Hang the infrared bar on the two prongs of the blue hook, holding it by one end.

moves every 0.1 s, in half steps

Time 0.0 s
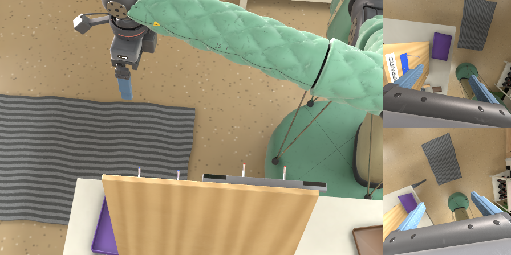C558 R440742582500600500520500598110e549708646 L474750439500600500520500598110e596717406

R504498502 L504496502500500500460
L507498500494500502460
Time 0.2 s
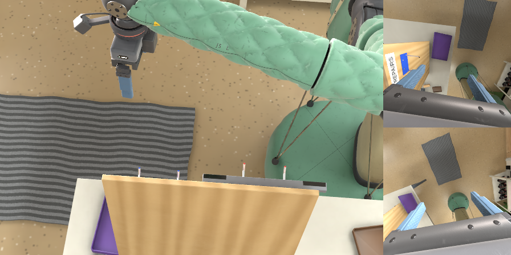C558 R440742582500600500520500598110e549708646 L474750439500600500520500598102e596717406

L511502495485500503460
L518508491473498503480
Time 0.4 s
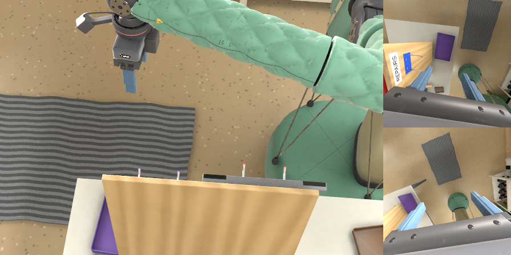C558 R440742581500600500520500598110e549708646 L475751438499600493519507598061e597716407

L524512489466498503500
L532518486463498506500
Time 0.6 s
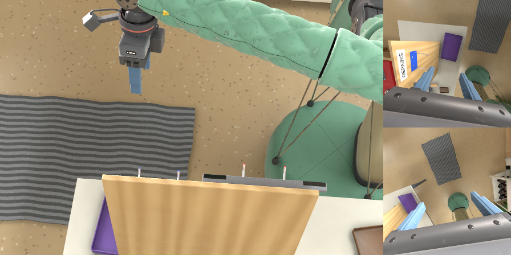C558 R440742582500600500520500598110e549708646 L478752437498598480518520596060e599713409

R504496502 L537524483461498507500
L543530478458496506500
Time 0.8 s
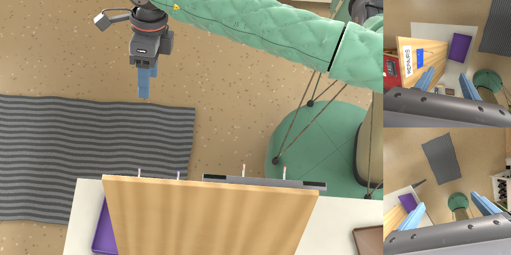C558 R440742582500600500520500598110e549708646 L482756434495594466517534592060e603711410

L549532477460496505500e526474521
L552534477462498504500e526478517
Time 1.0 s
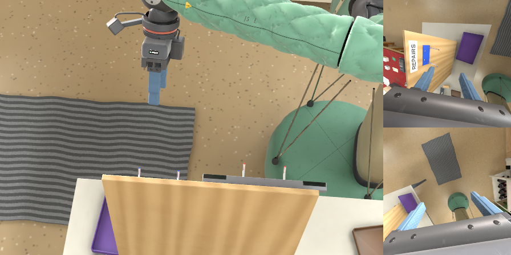C558 R440742581500600500520500598110e549708646 L487760432494588453515547587060e608708412

L555534478462498504500e516506492
L552532477463498506500e508518483
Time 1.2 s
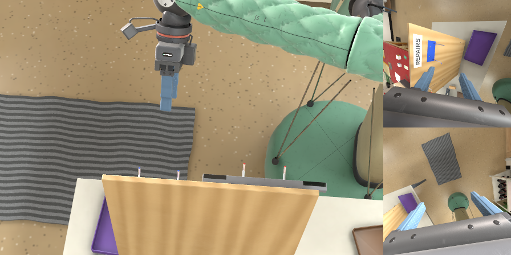C558 R440742582500600500520500598110e549708646 L492764429493581441513559579060e612708412

L553536474461498507500e509504496
L551532476460498505500e511482517
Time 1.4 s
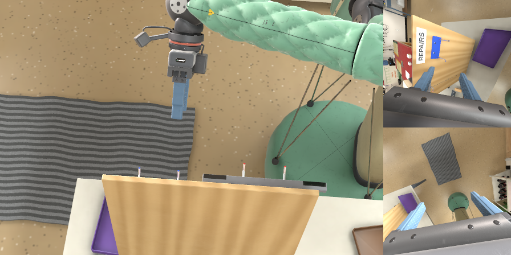C558 R440742581500600500520500598110e549708646 L497768426492571430511570570060e615709410

L552528477460496505500
L550528478462496504500
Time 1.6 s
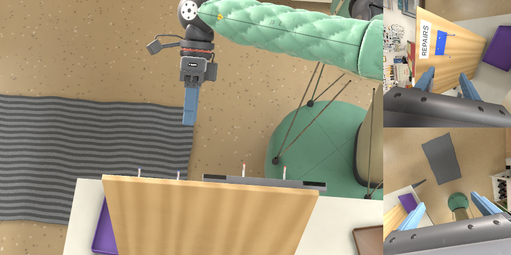C558 R440742582500600500520500598110e549708646 L502771423492560421509580559060e618706413

L546524479462498504500e489506495
L542524477462498504500e479516483
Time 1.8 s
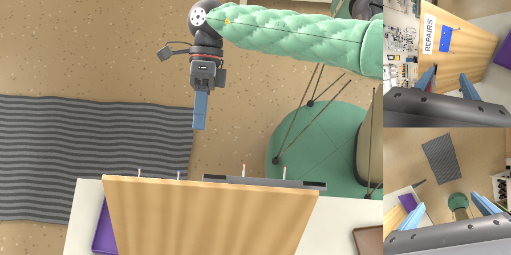C558 R440742582500600500520500598110e549708646 L507774421491548413508587548060e619706414

L538522474461498507500e474500501
L532514476460496505500e466476525
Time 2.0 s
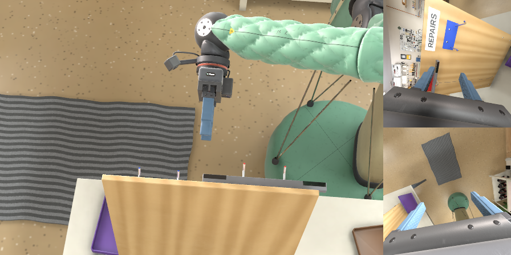C558 R440742581500600500520500598110e548708646 L510777417491535407505594535060e618706413

L528508481460496505500e457472533
L522500486463498506500e452472532
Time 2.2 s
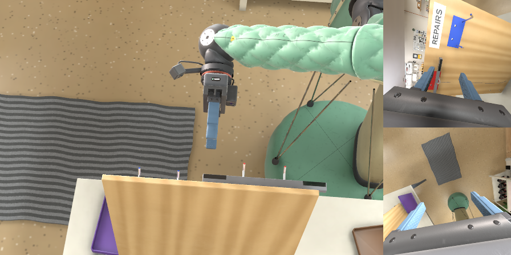C558 R440742581500600500520500598110e548709646 L513778415491522403503598522060e616703417

L517498486464498504500e445476529
L512496485469498504500
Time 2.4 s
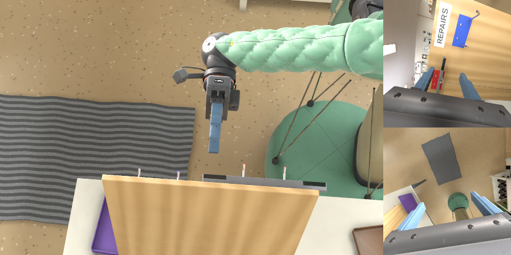C558 R440742582500600500520500598110e549708646 L514777414492509401501600509060e612700420

L508498487476498504500
L504494492485498503500
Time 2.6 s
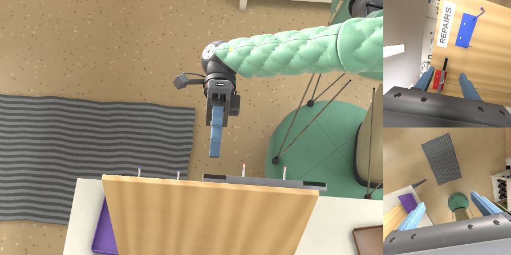C558 R440742582500600500520500598110e548708646 L514778413492501400500600501060e609698422

hold
hold
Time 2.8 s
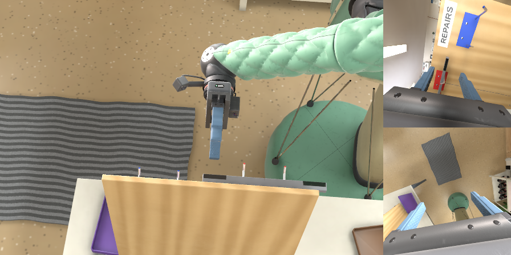C558 R440742581500600500520500598110e548708646 L514777412493500400500600500060e608698423

hold
hold
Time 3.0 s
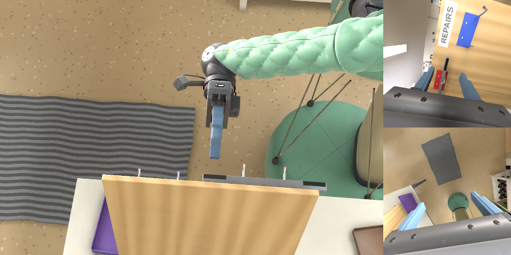C558 R440742582500600500520500598110e549708646 L514777412493500400500600500060e608698423

hold
L504496502
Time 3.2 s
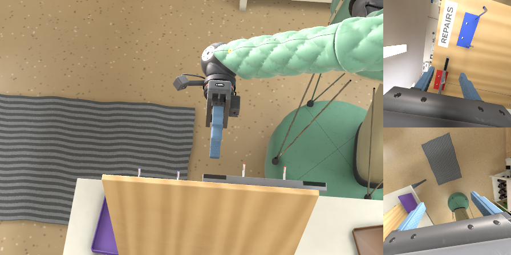C558 R440742582500600500520500598110e549708646 L514777412493500400500600500060e608698423

L504494502
hold
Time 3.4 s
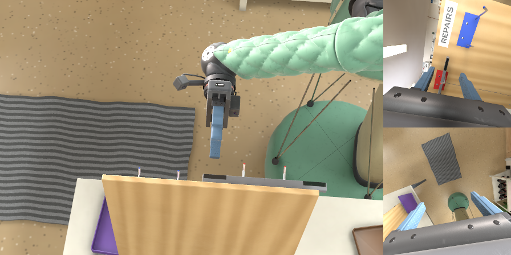C558 R440742581500600500520500598110e548708646 L514777412493500400500600500060e608698423

hold
hold
L504496492
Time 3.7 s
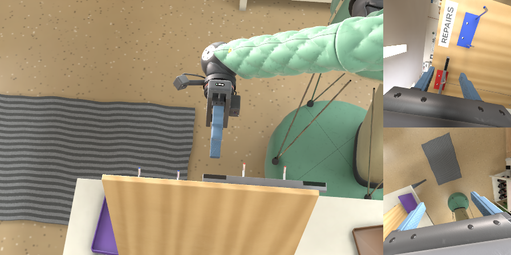C558 R440742582500600500520500598110e549708646 L514777413493500400500600500060e608698423

L503496479
L501496461
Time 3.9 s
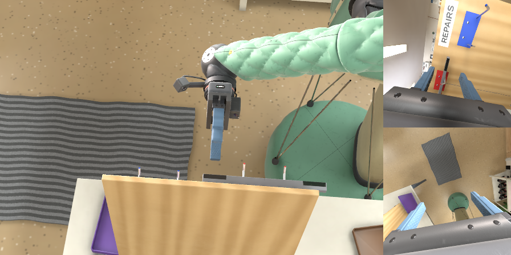C558 R440742582500600500520500598110e549708646 L514777410493500400500600500060e609698423

L499494448
L497494442e512534461
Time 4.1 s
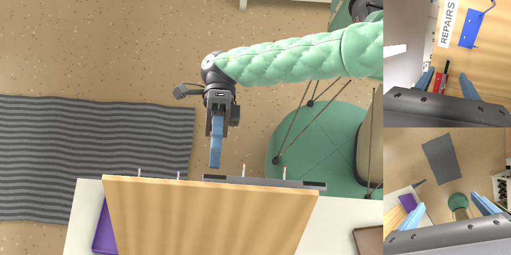C558 R440742582500600500520500598110e549708646 L514777405493500400500600500060e611699422

L497494442e513544451
L498496451
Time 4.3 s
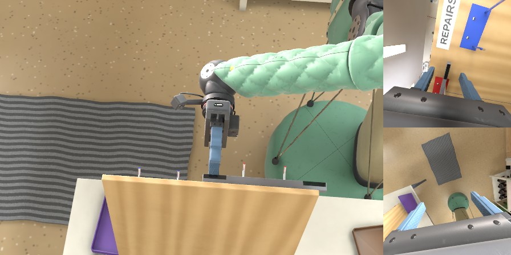C558 R440742582500600500520500598110e549708646 L513777398493500400500600500060e615703417

L499494462
L501494476
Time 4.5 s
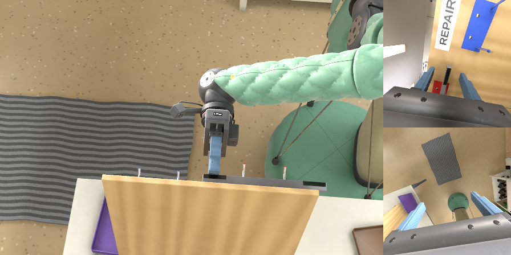C558 R440742581500600500520500598110e549708646 L513777393493500400500600500060e616704416

L501494487
L503496493
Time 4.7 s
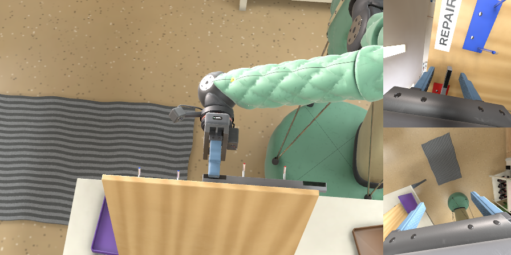C558 R440742582500600500520500598110e548708646 L513776392493500400500600500060e617704416

hold
hold
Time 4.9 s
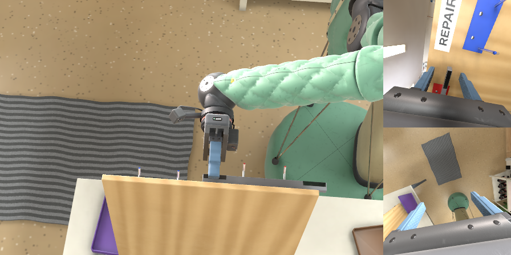C558 R440742582500600500520500598110e548708646 L513776391493500400500600500060e617704416

L504496502500500500460
L504496502500500500460
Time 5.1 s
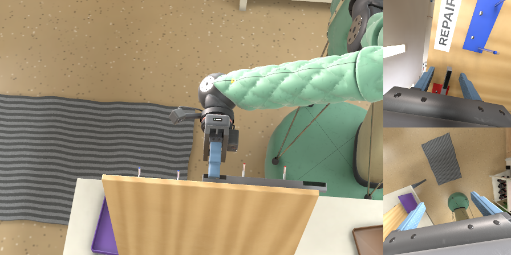C558 R440742581500600500520500598110e548708646 L513777391493500400500600500060e617704416

L503494501500500500460
L503494501500500500460
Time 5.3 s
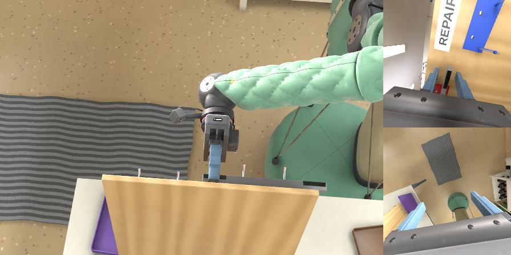C558 R440742581500600500520500598110e548708646 L513776391493500400500600500029e617704416

L502496503500500500472
hold
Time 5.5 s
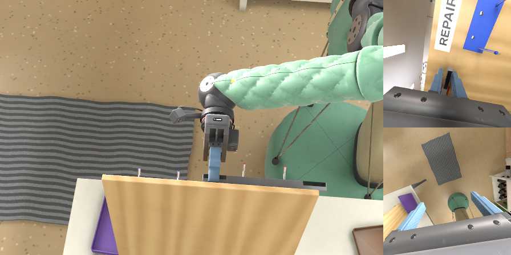C558 R440742582500600500520500598110e548708646 L513776391493500400500600500020e617704416

hold
L503496501
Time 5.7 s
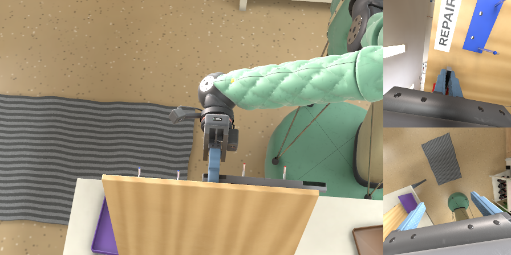C558 R440742582500600500520500598110e548708646 L513776391493500400500600500009e617704416

hold
hold
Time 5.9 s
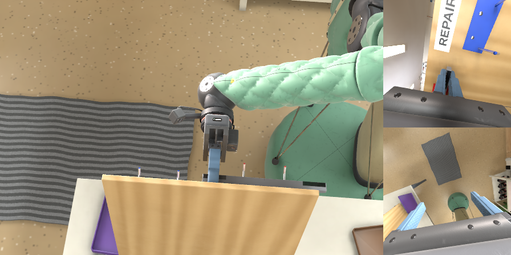C558 R440742582500600500520500598110e548708646 L512776391493500400500600500009e617704416

hold
hold
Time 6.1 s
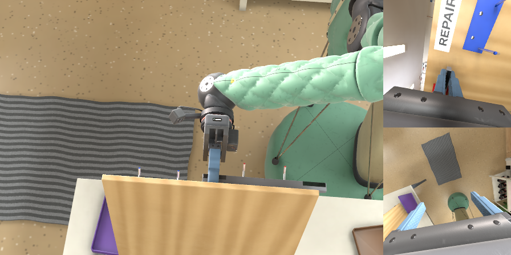C558 R440742582500600500520500598110e548708646 L513776391493500400500600500009e617704416

hold
hold
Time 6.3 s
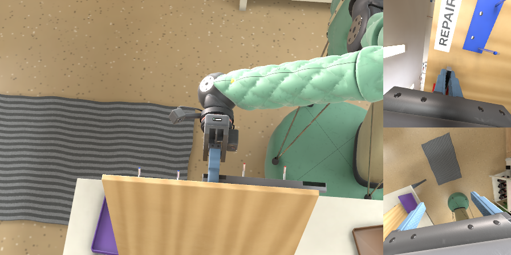C558 R440742582500600500520500598110e548708646 L513776391493500400500600500009e617704416

L504484502
L504472502
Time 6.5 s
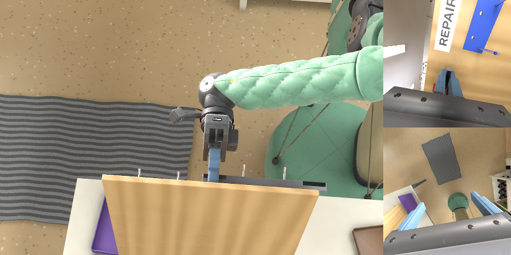C558 R440742582500600500520500598110e548708646 L512776391493500400500600500009e618704416

L505464511
L506466523
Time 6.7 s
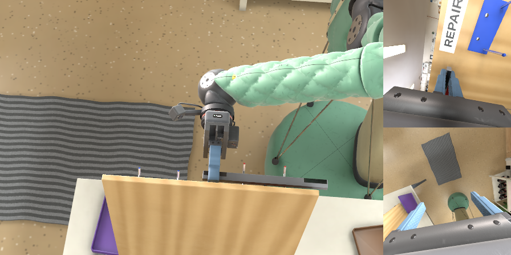C558 R440742582500600500520500598110e549708646 L513772392493500400500600500009e620703417

L507474546
L507486565e468492509
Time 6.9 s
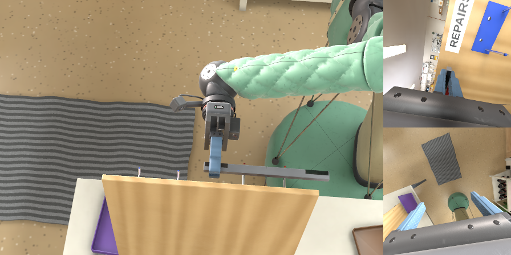C558 R440742582500600500520500598110e549708646 L513770396493500400500600500009e620702418

L507494572e459492511
L507496568
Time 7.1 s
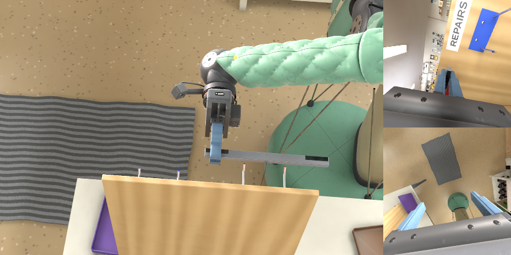C558 R440742582500600500520500598110e548709646 L513769401493500400500600500009e618700420

L506496552
L506496534
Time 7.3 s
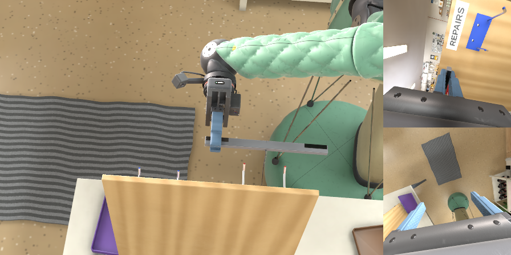C558 R440742582500600500520500598110e548709646 L514769409493500400500600500009e616700420

L507496517
hold
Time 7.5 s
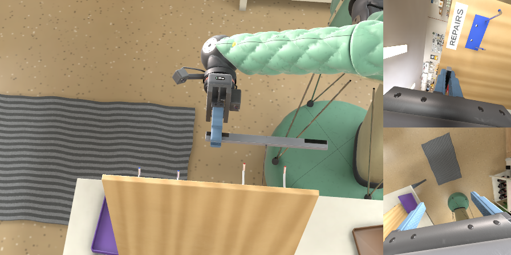C558 R440742582500600500520500598110e548708646 L514769411493500400500600500009e615700420

hold
hold
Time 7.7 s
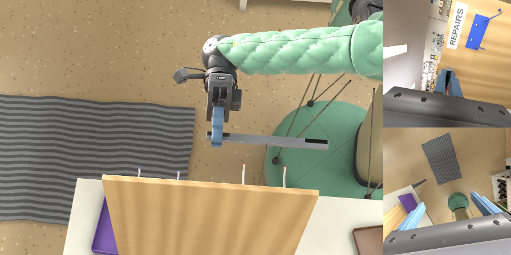C558 R440742581500600500520500598110e549708646 L514769411493500400500600500009e615700420

hold
hold
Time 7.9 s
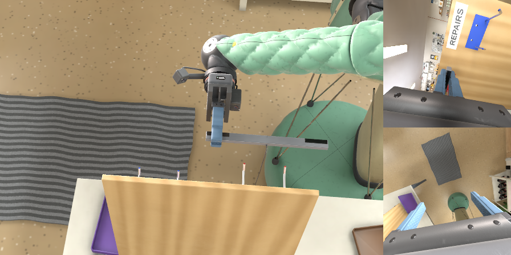C558 R440742582500600500520500598110e548708646 L514769411493500400500600500009e615700420

hold
hold
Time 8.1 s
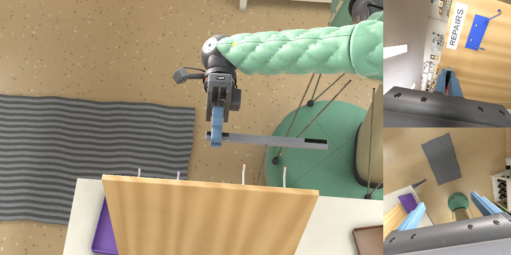C558 R440742582500600500520500598110e548708646 L514769411493500400500600500009e615700420

hold
hold
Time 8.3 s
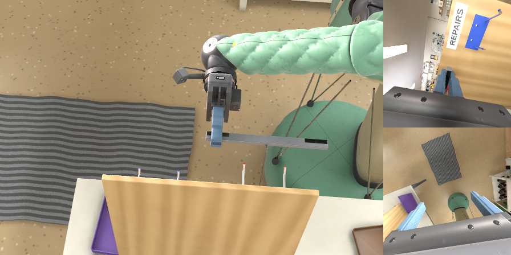C558 R440742582500600500520500598110e549708646 L514769411493500400500600500009e615700420

hold
hold
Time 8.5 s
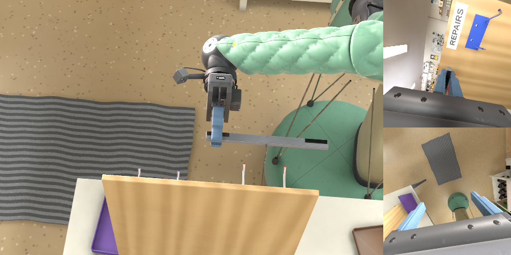C558 R440742582500600500520500598110e548708646 L514769411493500400500600500009e615700420

hold
hold
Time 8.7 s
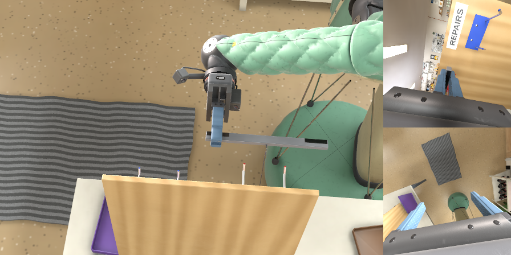C558 R440742582500600500520500598110e548708646 L514769411493500400500600500009e615700420

L489500502
L472504504
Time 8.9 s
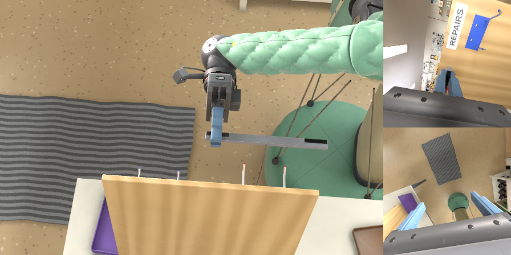C558 R440742582500600500520500598110e548708646 L513770411493500400500600500009e614700420

L446510505
L425516507e399516500
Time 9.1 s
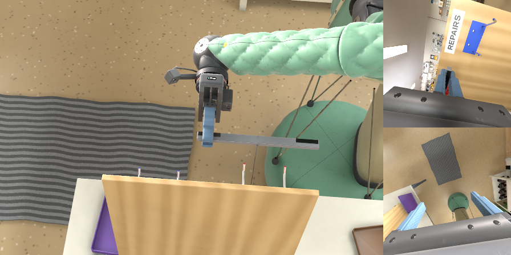C558 R440742582500600500520500598110e548709646 L510770412493500400500600500009e608701419

L407520509e384518506
L397522511e376524508
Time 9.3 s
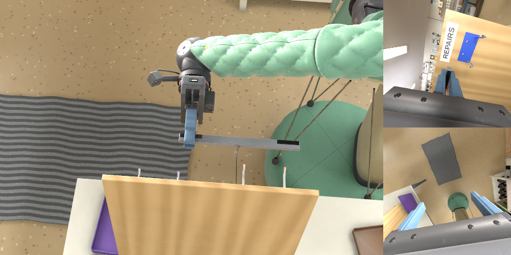C558 R440742581500600500520500598110e548709646 L498773412493500400500600500009e597703420

L394522511e375528511
L398520510e383528516
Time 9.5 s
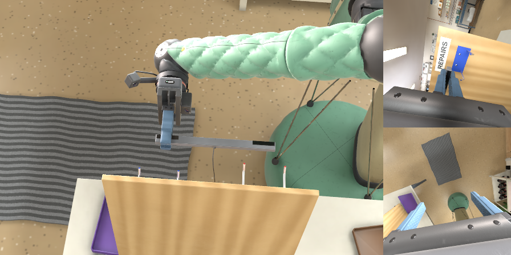C558 R440742581500600500520500598110e549708646 L486776413494500400500600500009e586705421

L402520508e388530519
L410518502e401530521
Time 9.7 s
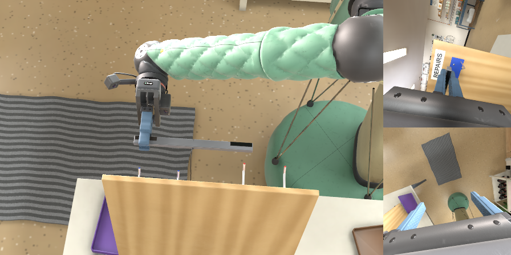C558 R440742582500600500520500598110e549708646 L478778414494500400500600500009e576707423

L425516488e417530517
L440510471498502501500
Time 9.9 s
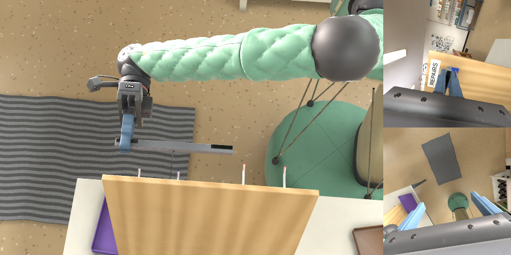C558 R440742582500600500520500598110e549708646 L467781413494500400500600500009e568710425

L461504449
L481498436
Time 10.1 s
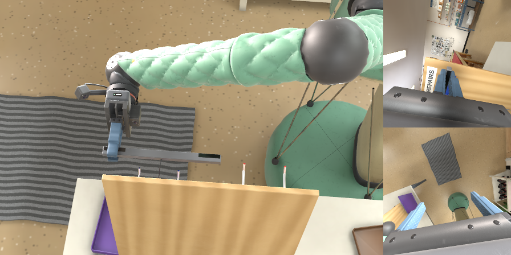C558 R440742582500600500520500598110e549708646 L462782408493500400500600500009e566712424

L494498434500502500500
L499504445
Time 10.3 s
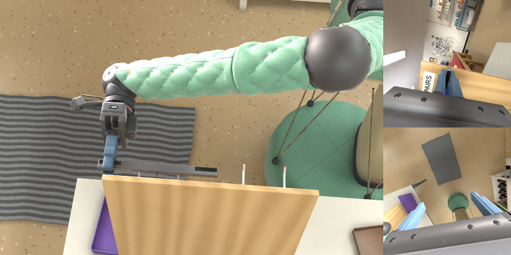C558 R440742582500600500520500598110e549708646 L461783402493500400500600500009e567713421

L501516466e478520493
L502526484e470520498
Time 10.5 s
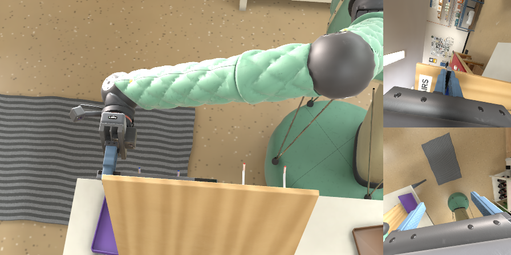C558 R440742582500600500520500598110e549708646 L460785396492500400500600500009e567715420

L501524497
L503518501
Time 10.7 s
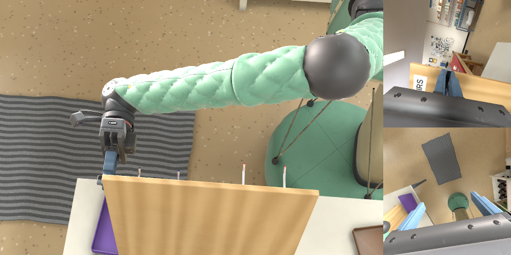C558 R440742582500600500520500598110e549708646 L460787396492500400500600500009e566716420

hold
L506498501
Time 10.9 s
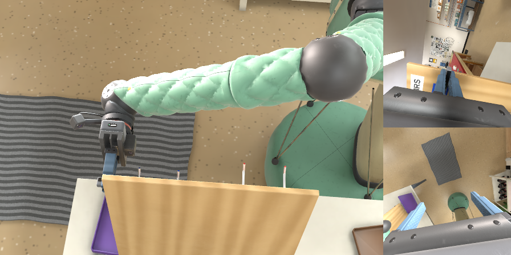C558 R440742581500600500520500598110e549708646 L460789395492500400500600500009e565716419

hold
hold
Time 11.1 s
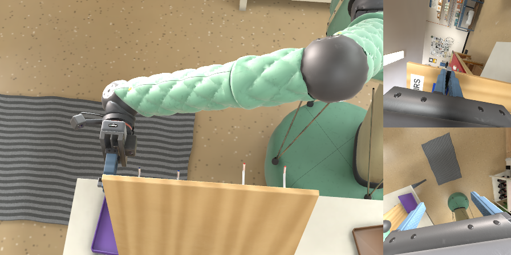C558 R440742581500600500520500598110e549708646 L460789395492500400500600500009e566716419

hold
hold
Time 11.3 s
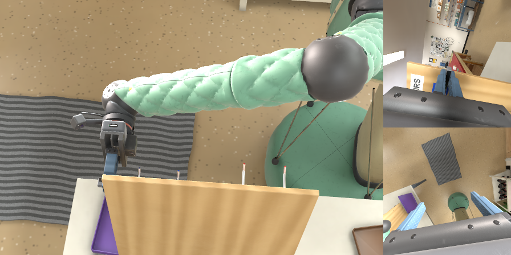C558 R440742581500600500520500598110e549708646 L460789395492500400500600500009e565716419

hold
L504496502
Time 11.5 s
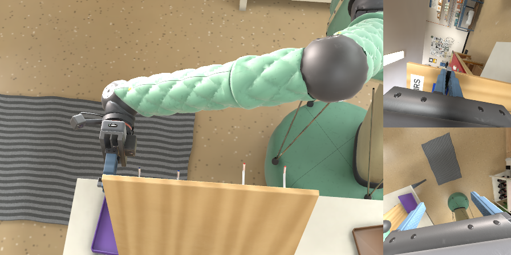C558 R440742581500600500520500598110e549708646 L460789395492500400500600500009e565716419

hold
hold
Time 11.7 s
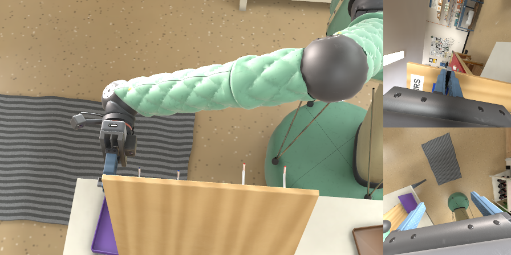C558 R440742582500600500520500598110e549708646 L460789395492500400500600500009e565716419

hold
hold
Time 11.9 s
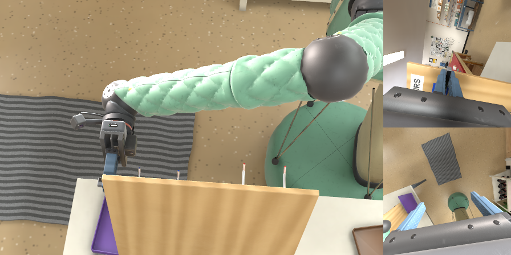C558 R440742582500600500520500598110e549708646 L460789395492500400500600500009e565716419

hold
hold
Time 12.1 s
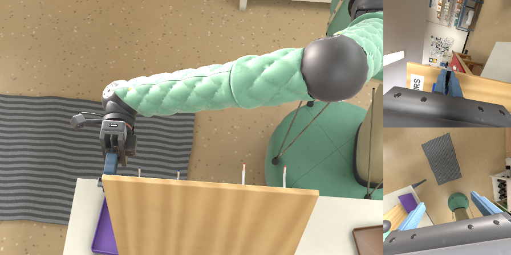C558 R440742582500600500520500598110e549708646 L460789395492500400500600500009e565716419

L503496501500500500540
L503496501500500500540
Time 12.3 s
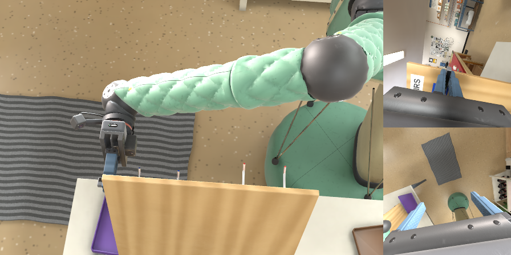C558 R440742582500600500520500598110e549708646 L460789395492500400500600500009e565716419

L504496502500500500540
L504496502501500502531
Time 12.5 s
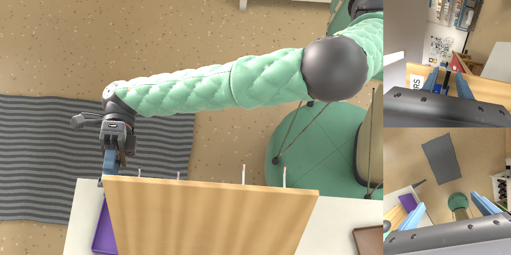C558 R440742582500600500520500598110e549708646 L460789395492500400500600500049e565716419

hold
L504494502498500501500
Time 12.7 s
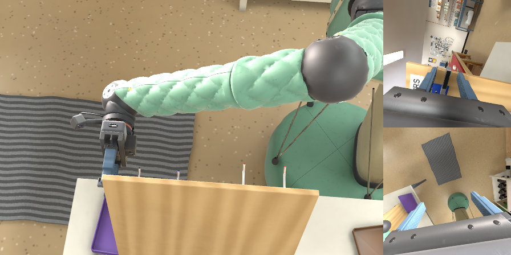C558 R440742582500600500520500598110e549708646 L460789395492500400500600500049e566717419

hold
hold
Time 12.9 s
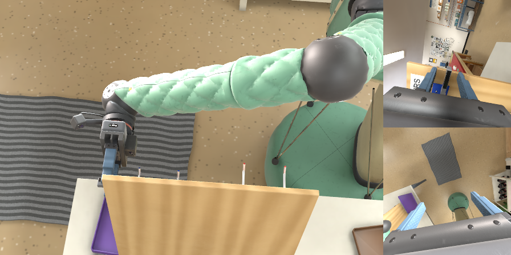C558 R440742582500600500520500598110e549708646 L460789395492499400500600499059e565716419

hold
hold
L502496503
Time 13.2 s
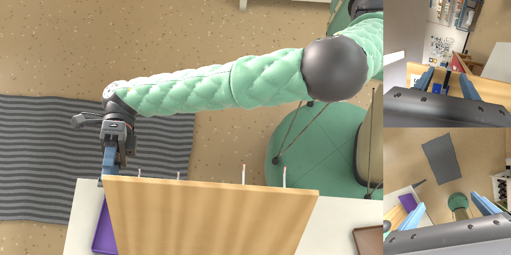C558 R440742582500600500520500598110e549708646 L460789395492499400500600499061e565716419

L503496515
L506496530500500500540
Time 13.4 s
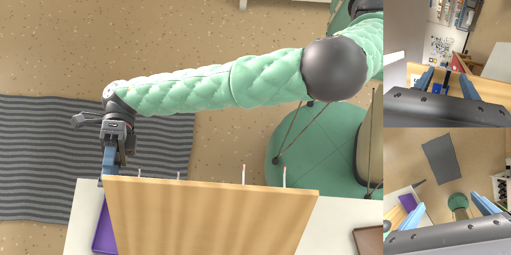C558 R440742581500600500520500598110e549708646 L460789396492499400500600499061e565716420

L508494552500500500540
L508492569500500500540e464498526
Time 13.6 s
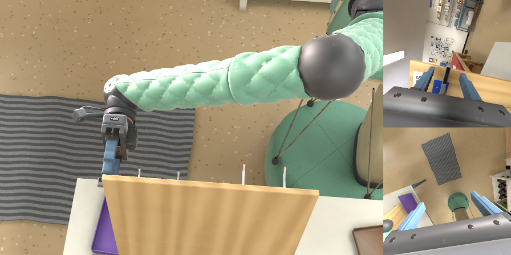C558 R440742581500600500520500598110e549708646 L461789401492499400500600499069e564716421

L508490584500500500540e460494534
L509488590500500500520e458494535
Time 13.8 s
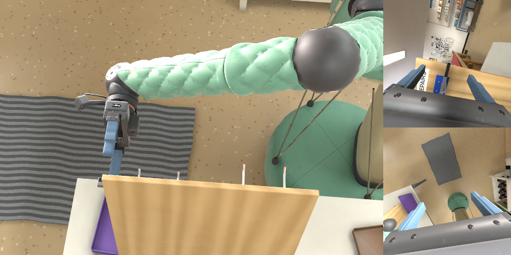C558 R440742582500600500520500598110e549708646 L461789410492500400500600500109e562714424

L508488581e459496532
L507488565e464498529
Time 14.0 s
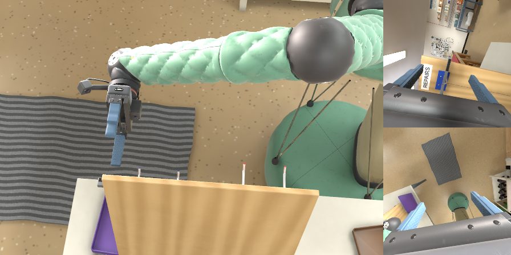C558 R440742582500600500520500598110e549708646 L462788419492500400500600500110e559713427

L507490543
L506492527
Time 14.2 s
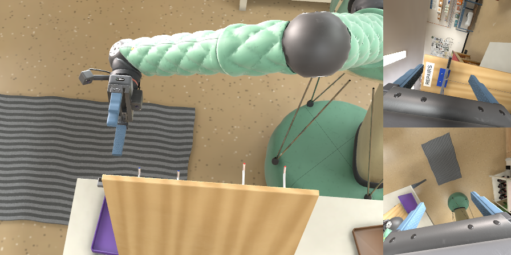C558 R440742582500600500520500598110e549708646 L462787424492500400500600500110e558712429

L504494514
hold
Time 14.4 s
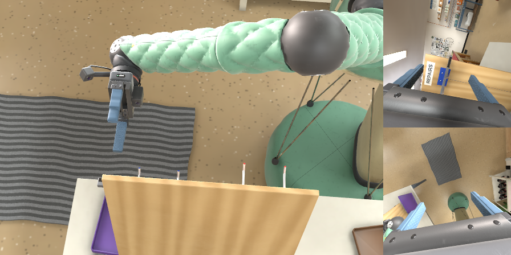C558 R440742581500600500520500598110e549708646 L462787425492500400500600500110e558712429

hold
hold
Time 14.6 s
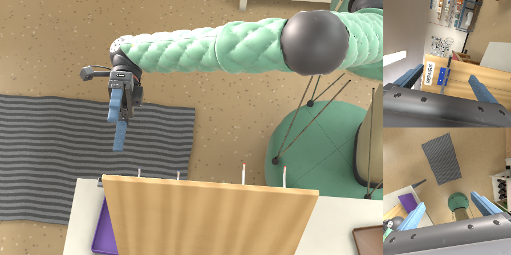C558 R440742582500600500520500598110e549708646 L462787425492500400500600500110e558712430

L504496502
hold
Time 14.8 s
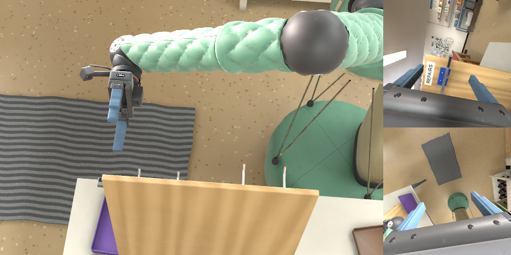C558 R440742582500600500520500598110e549708646 L462787425492500400500600500110e558712430

hold
hold
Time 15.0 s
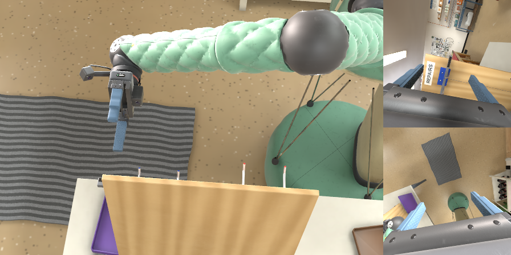C558 R440742582500600500520500598110e549708646 L462787425492500400500600500110e558712430

hold
hold
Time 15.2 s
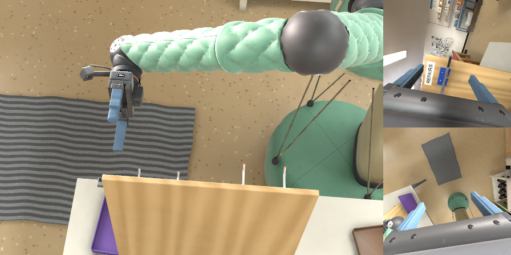C558 R440742582500600500520500598110e549708646 L462787425492500400500600500110e558712430

done
